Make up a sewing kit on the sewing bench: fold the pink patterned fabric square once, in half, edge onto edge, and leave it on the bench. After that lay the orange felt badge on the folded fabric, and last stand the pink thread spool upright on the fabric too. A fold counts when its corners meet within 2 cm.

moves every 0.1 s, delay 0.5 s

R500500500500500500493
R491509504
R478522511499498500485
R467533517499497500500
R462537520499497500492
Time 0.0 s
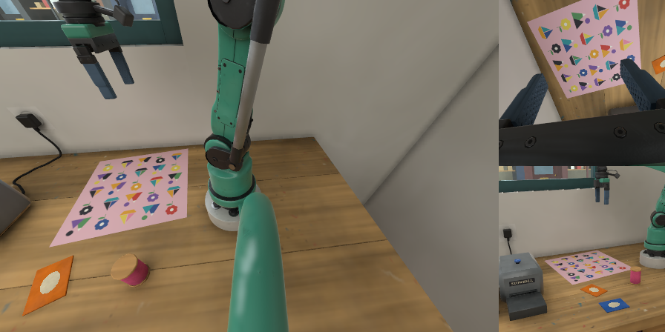C544 R434532339500600500513500401076

R461539520500497500500
R461539520499497500491
R460540520499497500500
R460540520499497500500
R462541519500497500500
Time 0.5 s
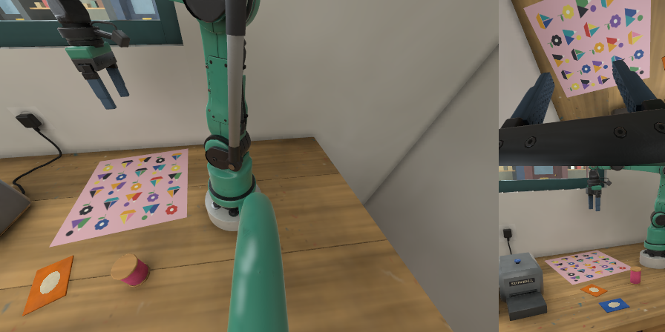C544 R420545345500600498516498401053

R465543518500497500500
R470546515499497500500
R475551513499497500500
R483550509
R491545505500499500500
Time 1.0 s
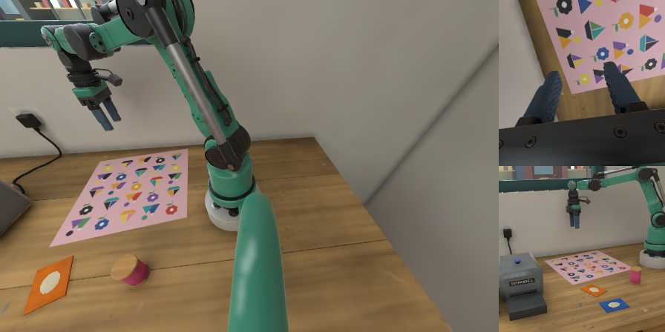C544 R400566355501600497521497402044

R496531502
R499514500
hold
R500499500
hold
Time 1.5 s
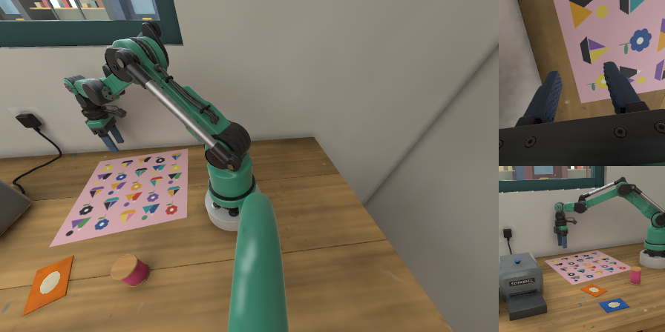C544 R391590360502600496525496403044

R500505501
R499515501
R499519501
R500516500
R501509497
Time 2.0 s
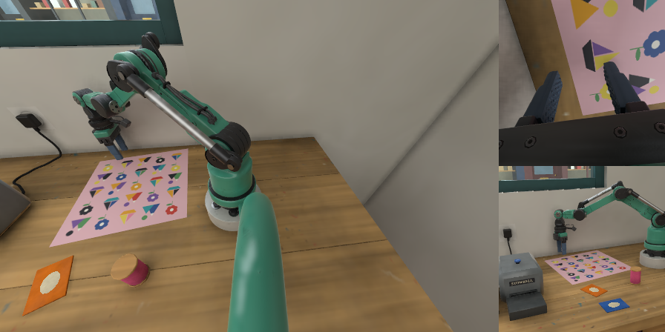C544 R390592360502600496525496403044

R501503494
R502503490499499500500
R503502487
R503500487
R502498491
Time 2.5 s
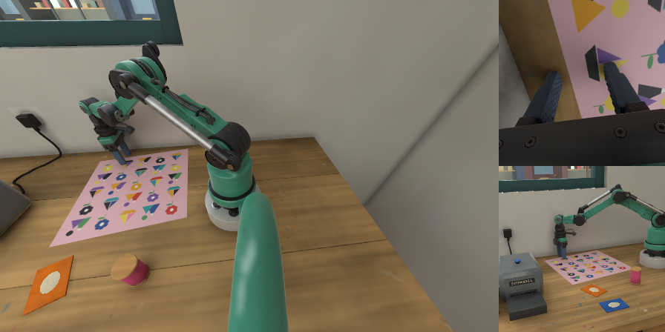C544 R390599360501600497525497403045

R501495494
R501493495
R501494495
R502496495
R501498496
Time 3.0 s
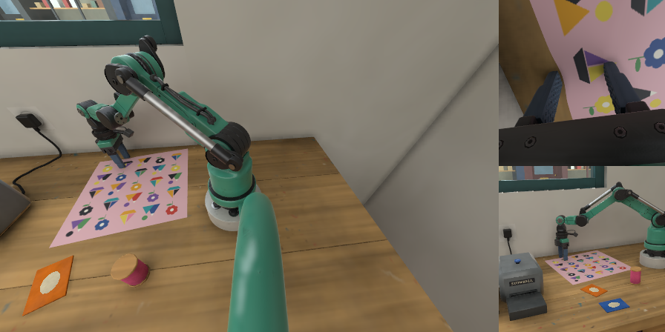C544 R391598356501600497526496403044

hold
hold
hold
hold
hold
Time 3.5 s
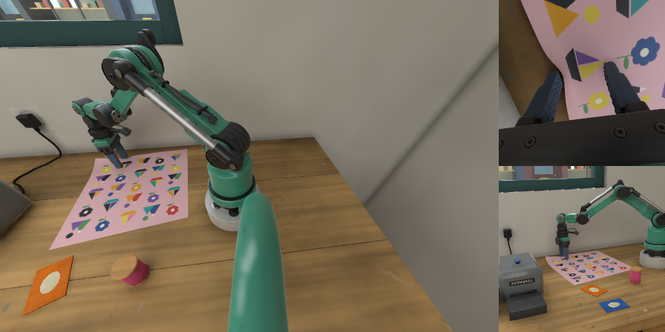C544 R392596353501600496526496403044

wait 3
R501501498
R501503496
R501504496
R500504498500500500476
R499504504501500500500
R498503510502500501460
R497502514503500501460
R497501514503500501460
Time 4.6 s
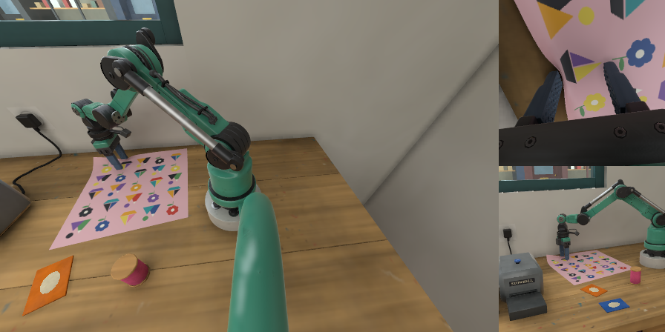C544 R392597352501600496526496403044

R498500509
R499499503501500500500
R501494500503500501473
R502488499506500501500
R504483498508500500500
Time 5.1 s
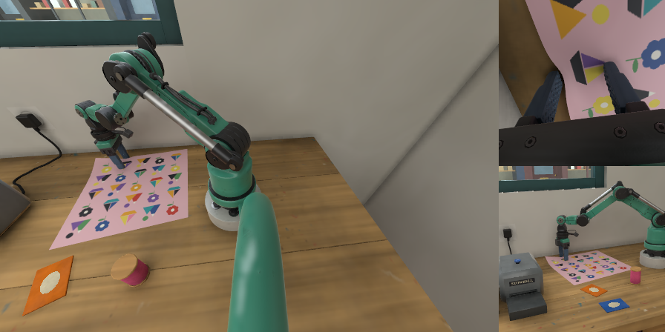C544 R391598357500600499526499403044

R504482497507501498500
R503487498505501498500
R501495499502500499500
hold
hold
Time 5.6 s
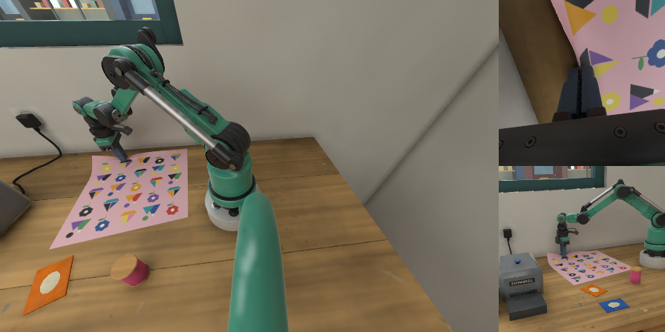C544 R392593357500600508526508404001

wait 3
R504485494498500500500
R508470486497500499500
R510461478
R510460472500500500500
R510463466
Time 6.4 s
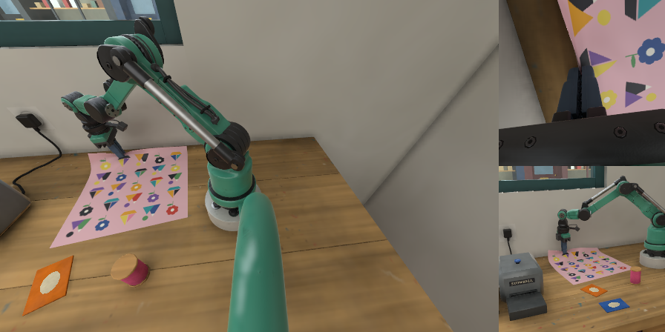C544 R393591357501599511525510404001

R510468460
R512477453
R513487449499500500500
R514499446498500499500
R513509448497500499500
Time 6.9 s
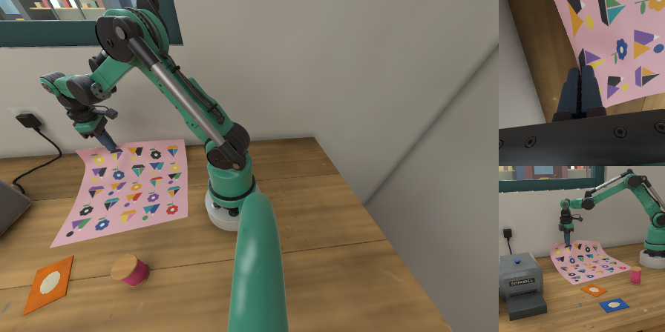C544 R397575347501600509525508404001

R512520450497500499500
R511528453497500500500
R510537457497500499500
R508541463496500499500
R503545470496500501500
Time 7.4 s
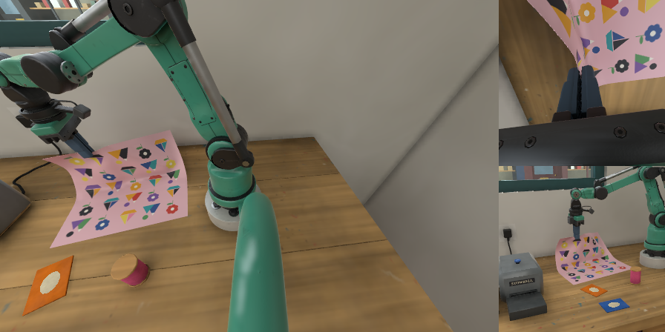C544 R403567322502600508525507404001

R499543477497500503500
R497535485
R497524492
R498513496
hold
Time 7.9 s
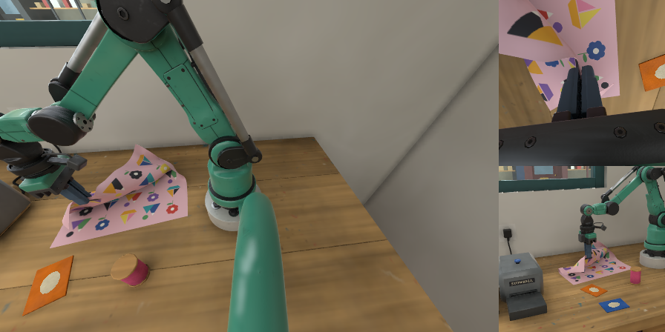C544 R409584300503600502525501403001

hold
hold
hold
hold
hold
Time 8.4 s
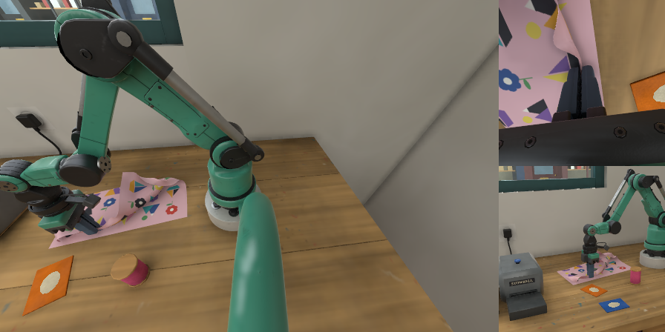C544 R408598295500600500525500403001

hold
hold
hold
R500499500499500500500
R500495501497500500500
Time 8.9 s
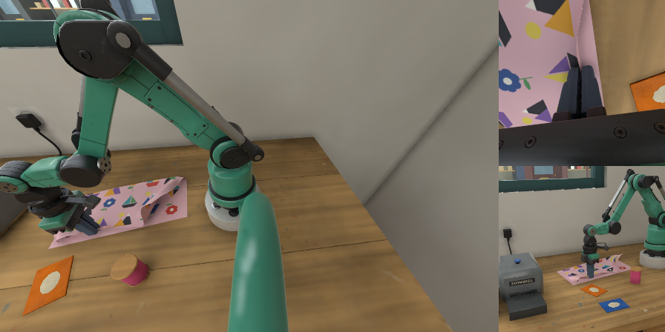C544 R408598295500600500525500403001

R500491501495500499500
R500488501493500498500
R499488501493500498500
R500492500495500499500
R500497500
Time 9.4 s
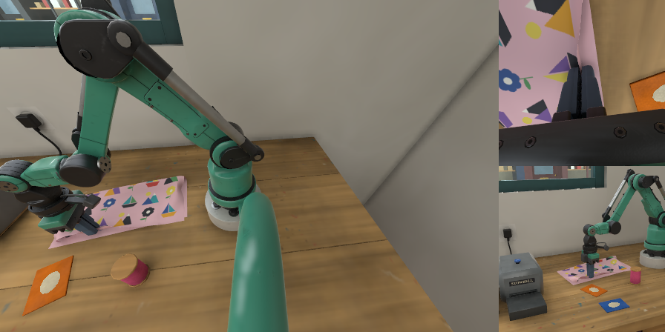C544 R407597295500600499525498403001

R500500500
hold
hold
hold
hold
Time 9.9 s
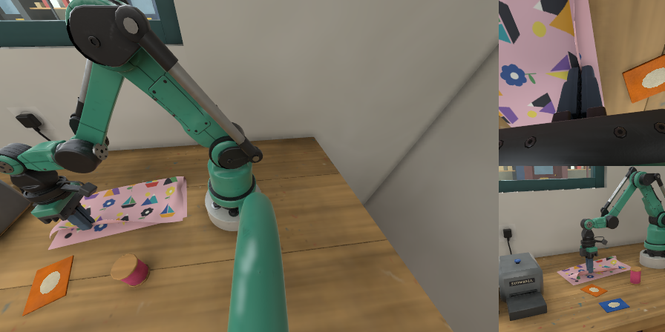C544 R407592295503599490525489404001

hold
hold
hold
R500500500501499500500
R501502499503493499500
R501503499506487498500
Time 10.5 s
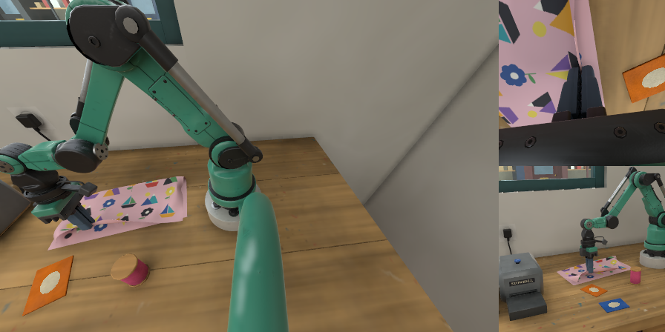C544 R407593295503599490525489404001

R501504500511488498500
R502504501516492499500
R503505504518497500500
R503506507518501501500
R502505507517504502500
R501504504516505504500
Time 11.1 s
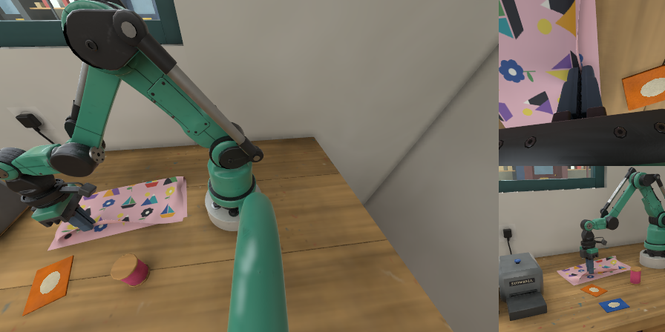C544 R408594295505600499537497407001

R500504500513505507500
R499503496508506510500
R498502492502505510500
R498501491499503509500
R498501494499502506500
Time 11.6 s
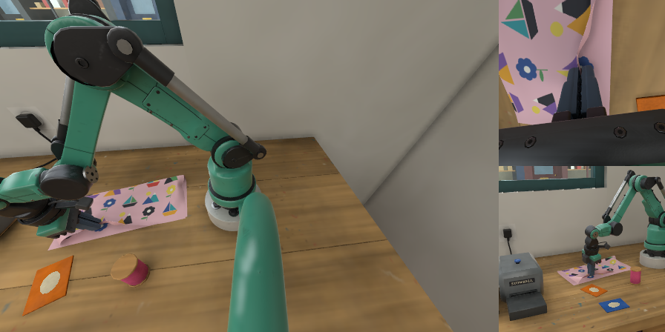C544 R409596297503596529535526410001

hold
R500500500
hold
R500500500500500500518
R500498498499500500500
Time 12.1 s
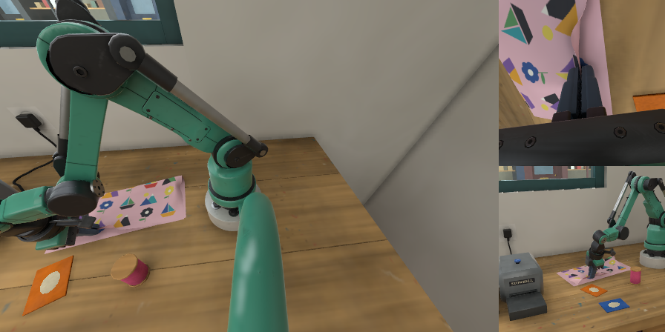C544 R408597294491593535524536410001

R500496495498500500520
R501495493494500499500
R501494492490500497507
R501491492487500496500
R501488493484500496508
R502484494482500496500
R502482495483500496500
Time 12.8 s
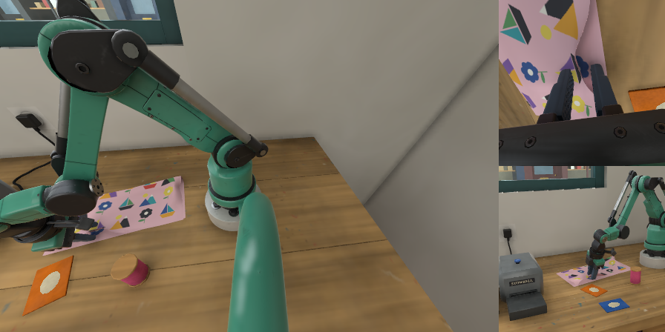C544 R408596293492595531524532408021

R501487497488500497500
R500495499
hold
hold
R499501496500507500507
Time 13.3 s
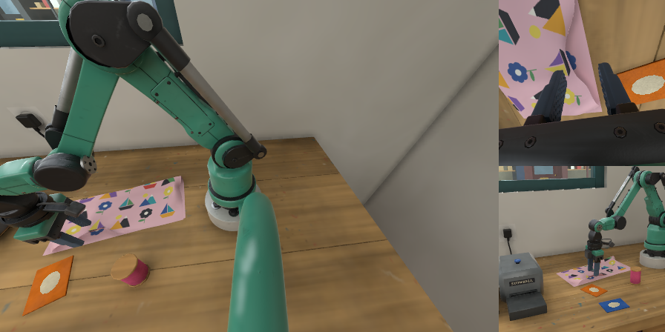C544 R409588289499600502525502403034

R498501492500514500514
R497501490500518500500
R497501490500519500521
R498501490500519500500
R498501491500518500507
R497501491500518500500
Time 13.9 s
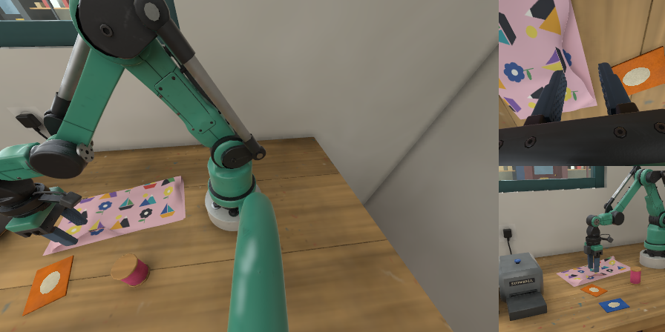C544 R409588287500600500516500401034

R497501490500518500507
R497501490500518500500
R498501490500518500507
R498501490500519500500
R497501491500518500500
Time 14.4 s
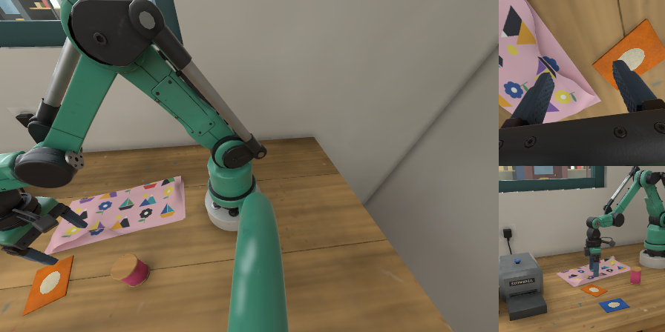C544 R407589283500600500483500401062

R497501491500518500500
R498501490500518500500
R498502490500518500500
R497501490500518500500
R497501490500518500500
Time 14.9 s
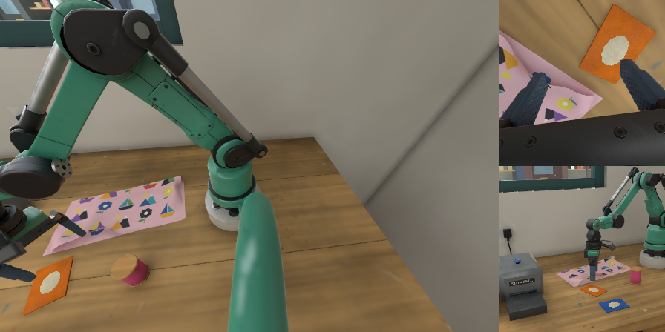C544 R406589278500600500455500411076

R498501490500518501500
R498501491500518501500
R497501491500517500500
R498501494500511500500
R500500498500505500500
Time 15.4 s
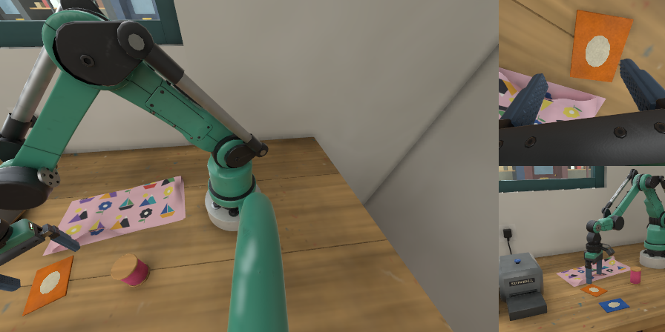C544 R405590273500600500429500430076

R500500500
hold
R500502500
R500512499
R500522498
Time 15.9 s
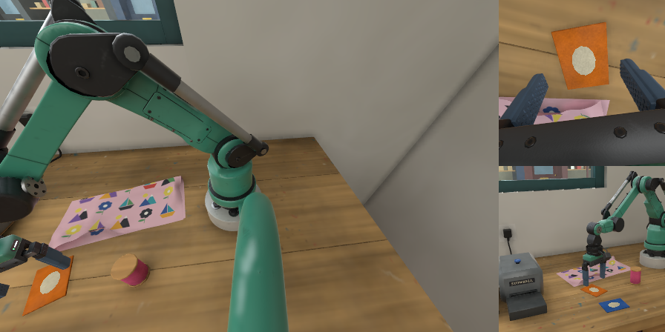C544 R404590269500600500413500450076

R500522498
R500515499
R500508500
hold
R500500500500501500500
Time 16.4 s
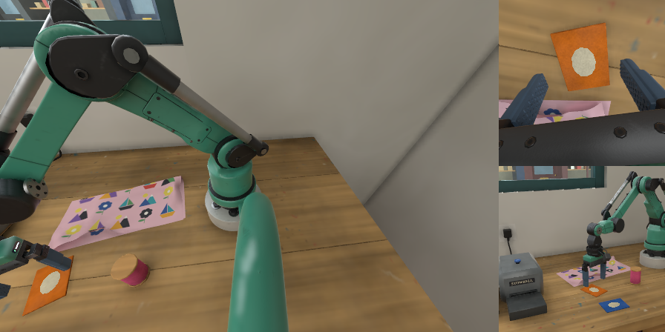C544 R404595268500600500413500451076

R500500500500501500497
hold
hold
hold
R500500500500500500497
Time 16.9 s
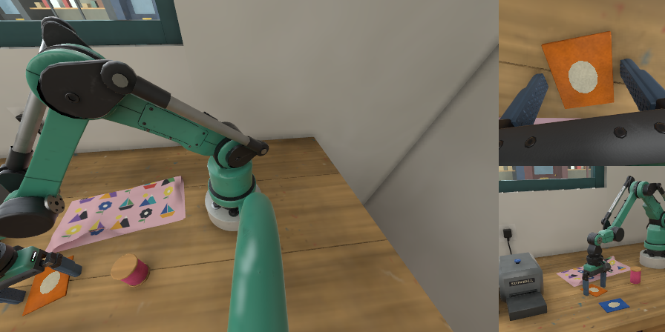C544 R404599268500600500413500451076

hold
R500500500500500500497
hold
R500500500500500500497
hold
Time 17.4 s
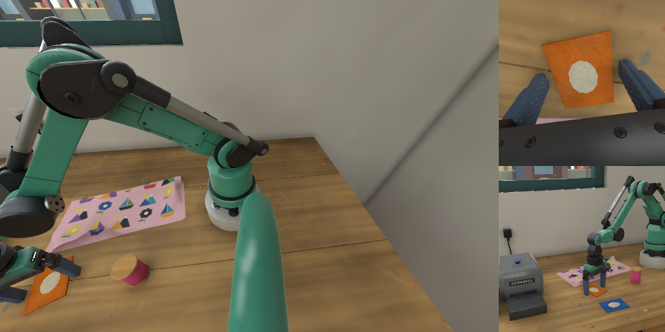C544 R404599268500600500413500451070

R500500500500500500497
hold
R500500500500500500497
hold
hold
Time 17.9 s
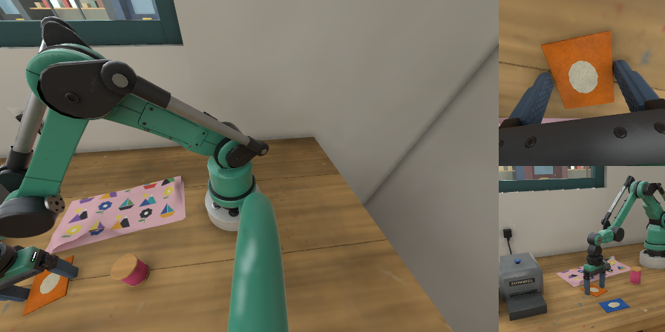C544 R404599268500600500413500451064

hold
R500498500
R500494500
R500488500
R500480500
R500481500
R500489500
hold
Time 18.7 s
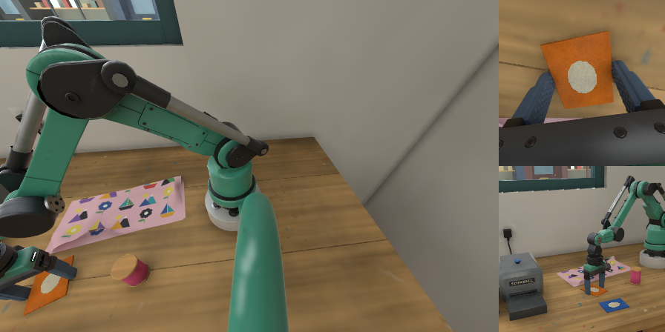C544 R404598268500600500413500451059

hold
hold
R497491512500501500500
R495483526500504500500
R492486539500506500500
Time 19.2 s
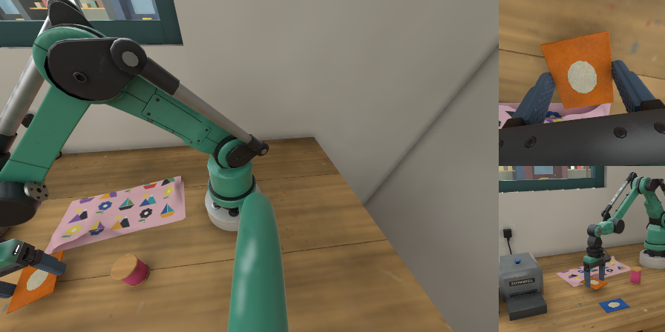C544 R404591268500600500413500451059

R491494545500507500500
R490499549500507500500
R491501549500507500500
R491507546500507500500
R492513543501507500500
R494519530
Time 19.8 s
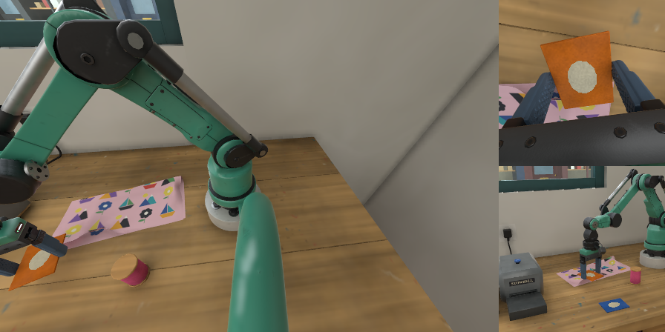C544 R401586282500600500409500458059

R497522516500501500497
R499520507500500500500
R500515502
hold
R500503499
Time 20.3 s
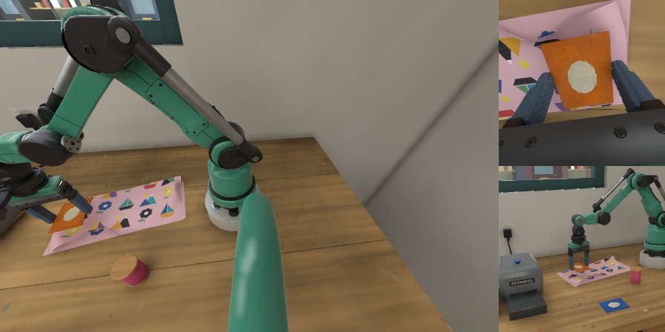C544 R397590303500600500405500468059

hold
R500500500
hold
hold
R500500500500500500509
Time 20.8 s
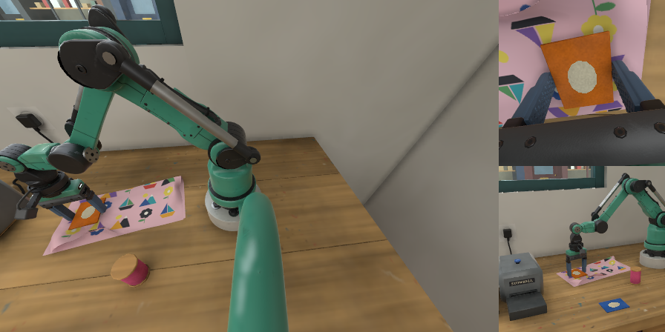C544 R396598306500600500405500468059

hold
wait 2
R500496500
R500490500
R500480500500499500500
R501469499500497500500
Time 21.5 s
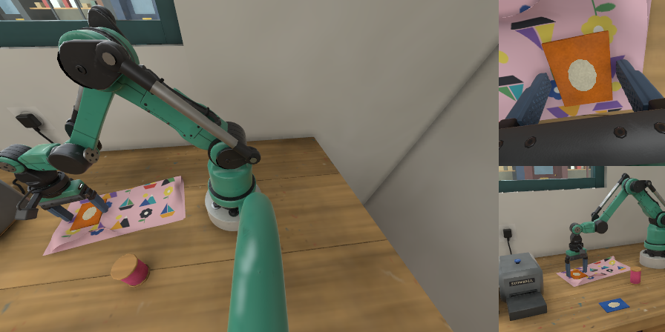C544 R396598306500600500405500468068

R504466497500492500500
R508471494500486500500
R512479491500482500500
R516486489500481500500
R519491488500481500500
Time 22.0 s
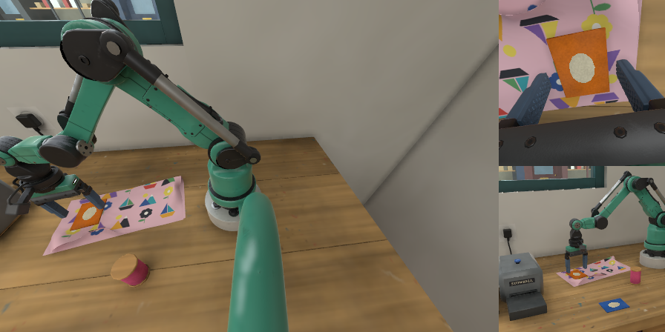C544 R397588305500600500406500465068

R521495486500480500500
R522499485500480499500
R522500485500480499500
R521500486500481500500
R521500485500481500500
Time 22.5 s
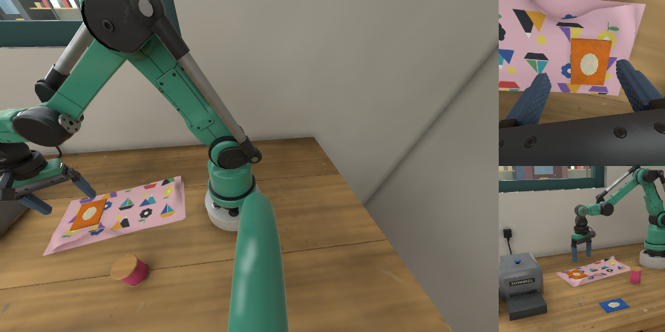C544 R404579300500600500422500438068

R521500486500481500500
R522500486500480500500
R522500485500480500500
R521500485500481499500
R521500485500481499500
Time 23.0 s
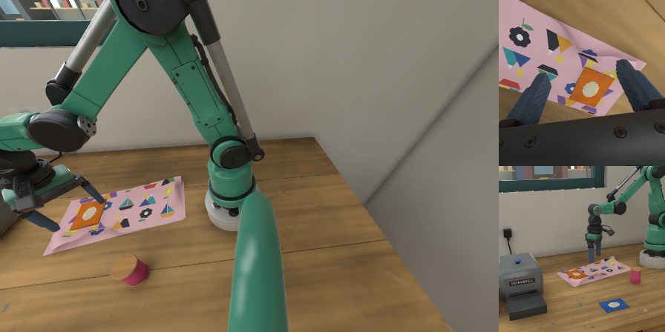C544 R414579293500600500445500416068

R522500485500481500500
R521500485499481500500
R521500486499480499500
R521500486500480499500
R522500485500480500500
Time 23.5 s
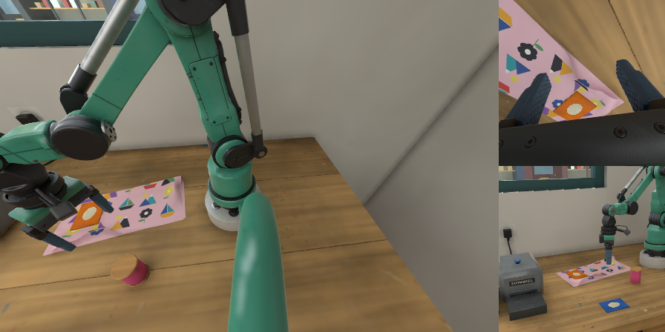C544 R427579285500600501481501402068

R523501484500485500500
R527504482500491500500
R523504484500496500500
R512502492
hold
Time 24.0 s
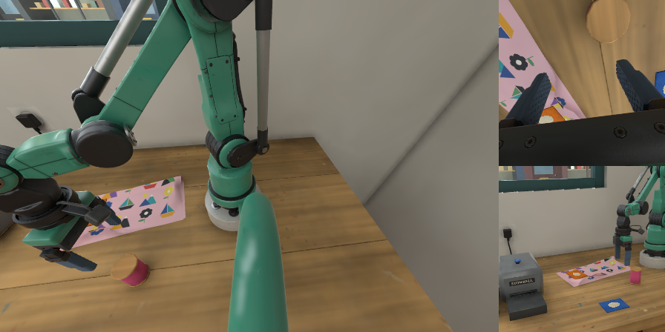C544 R437579279500600500512500401068

hold
hold
R500518499500499500500
R502534499
R502536499
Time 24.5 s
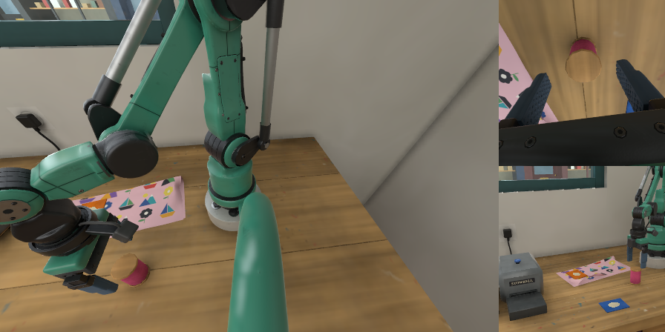C544 R445580273500600500521500402068

R501526500
R500514500
R500505500
hold
R500500500500500500495
hold
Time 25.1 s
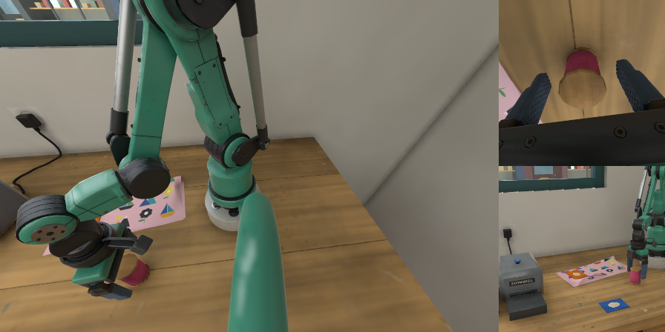C544 R446594273500600500522500402068

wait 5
R500500500500500500495
hold
R500500500500500500495
hold
R500500500500500500495
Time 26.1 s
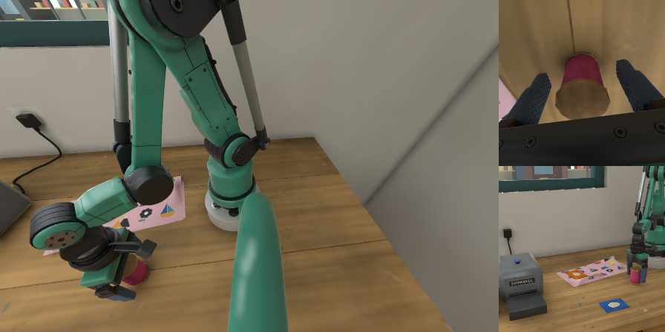C544 R446594273500600500522500402063

hold
R500500500500500500495
hold
R500500500500500500495
hold
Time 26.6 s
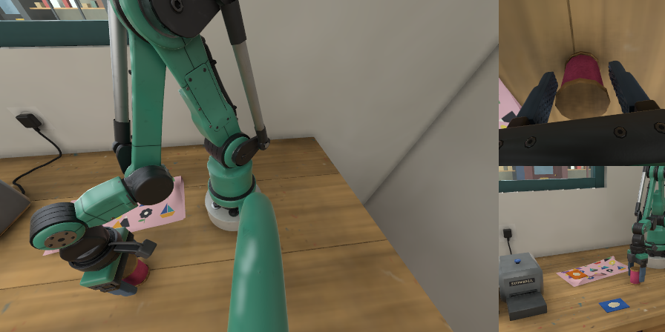C544 R446594273500600500522500402048

R500500500500500500495
hold
hold
R500499500
R500495500
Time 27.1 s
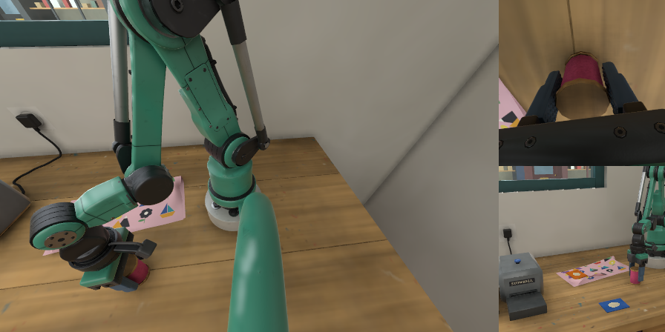C544 R446594273500600500522500402041

R500490500
R500483500
R500478500
R501484500
R501494500
R500499500
hold
R498499503
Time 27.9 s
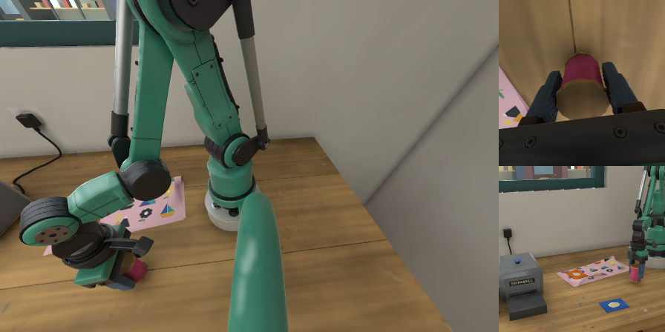C544 R446589273500600500522500402041

R491495515
R482491530
R476493541500501500500
R472497546
R471499548500501500500
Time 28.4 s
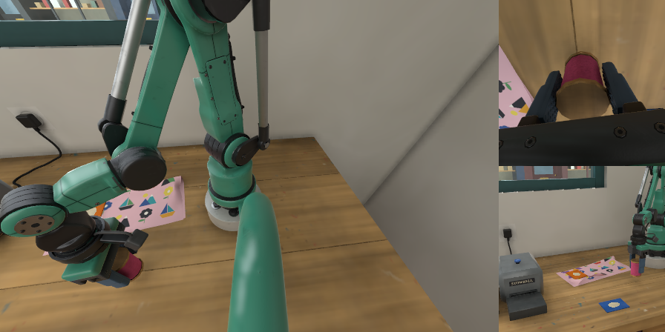C544 R446586273500600500522500402041

R470500550501501500500
R472504549501501500500
R473509546501501500500
R481517533
R488522521
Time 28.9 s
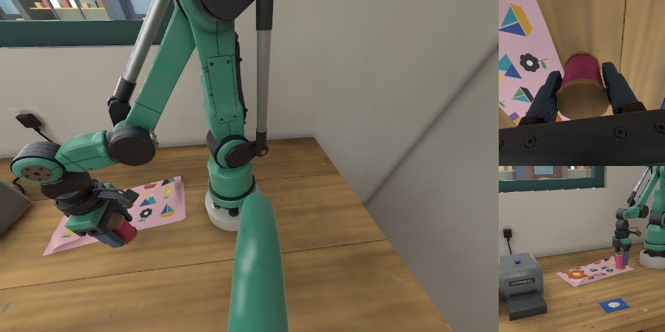C544 R433583293500600499521499402041

R494521509
R498515503
R500508500
R500503500
hold
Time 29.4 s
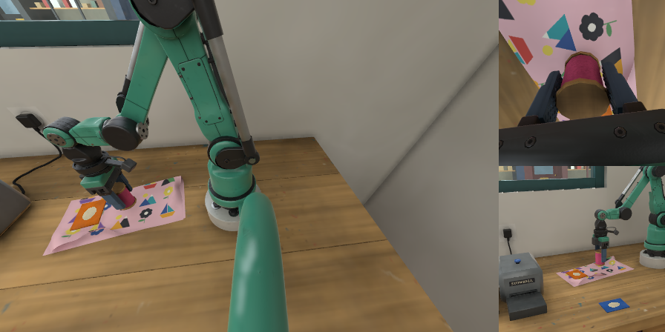C544 R422590312500600500519500402041

hold
R500500500500500500525
hold
hold
hold
hold
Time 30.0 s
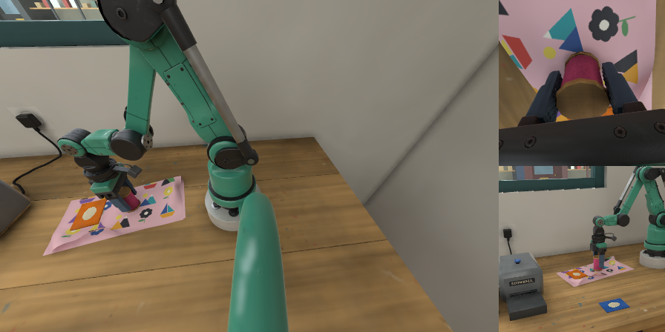C544 R422594312500600500519500402041

hold
R500494500
R500483500
R500470500
R500459500
R500454500
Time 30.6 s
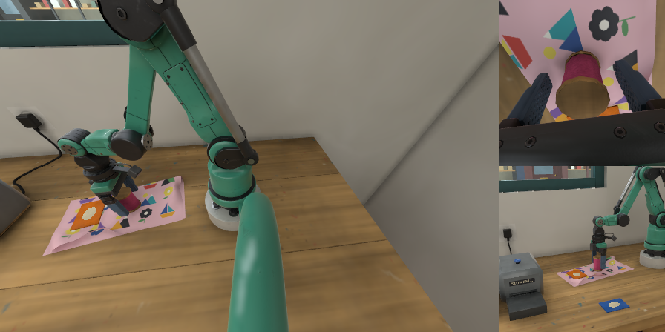C544 R422593312500600500519500402066

R500454500
R500465500
R500482500
hold
hold
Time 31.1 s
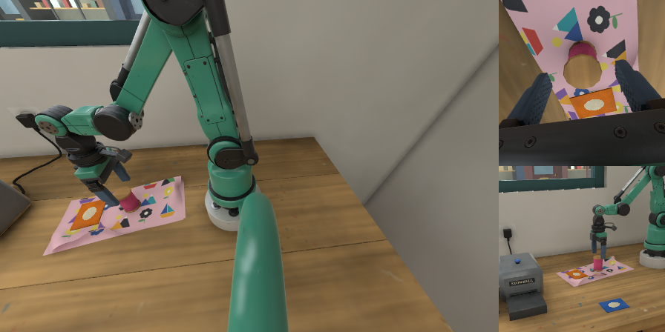C544 R422575312500600500519500402066

R500500500
hold
hold
hold
hold
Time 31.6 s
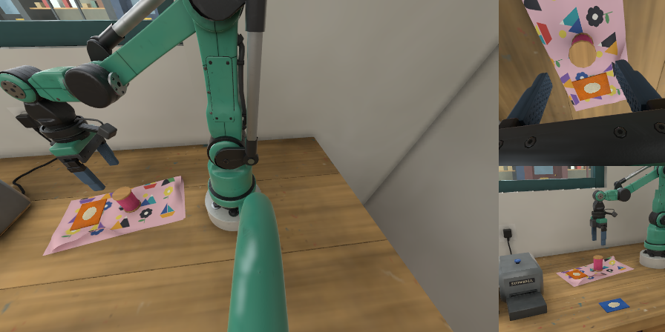C544 R422568312500600500519500402066

hold
hold
hold
hold
hold
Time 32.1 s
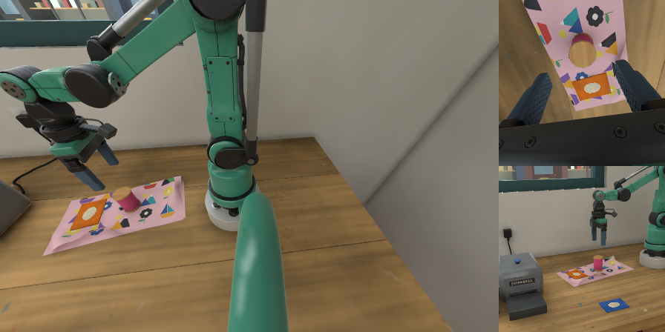C544 R422568312500600500519500402066

hold
hold
hold
hold
hold
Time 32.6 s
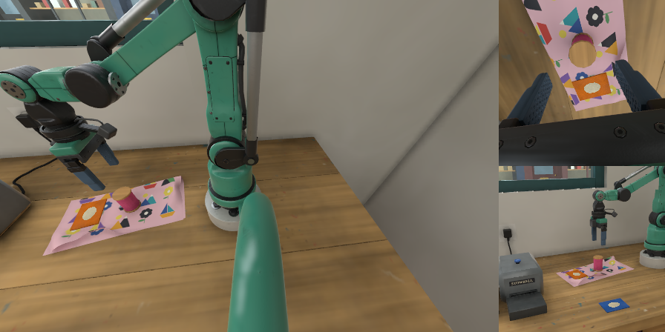C544 R422568312500600500519500402066

done
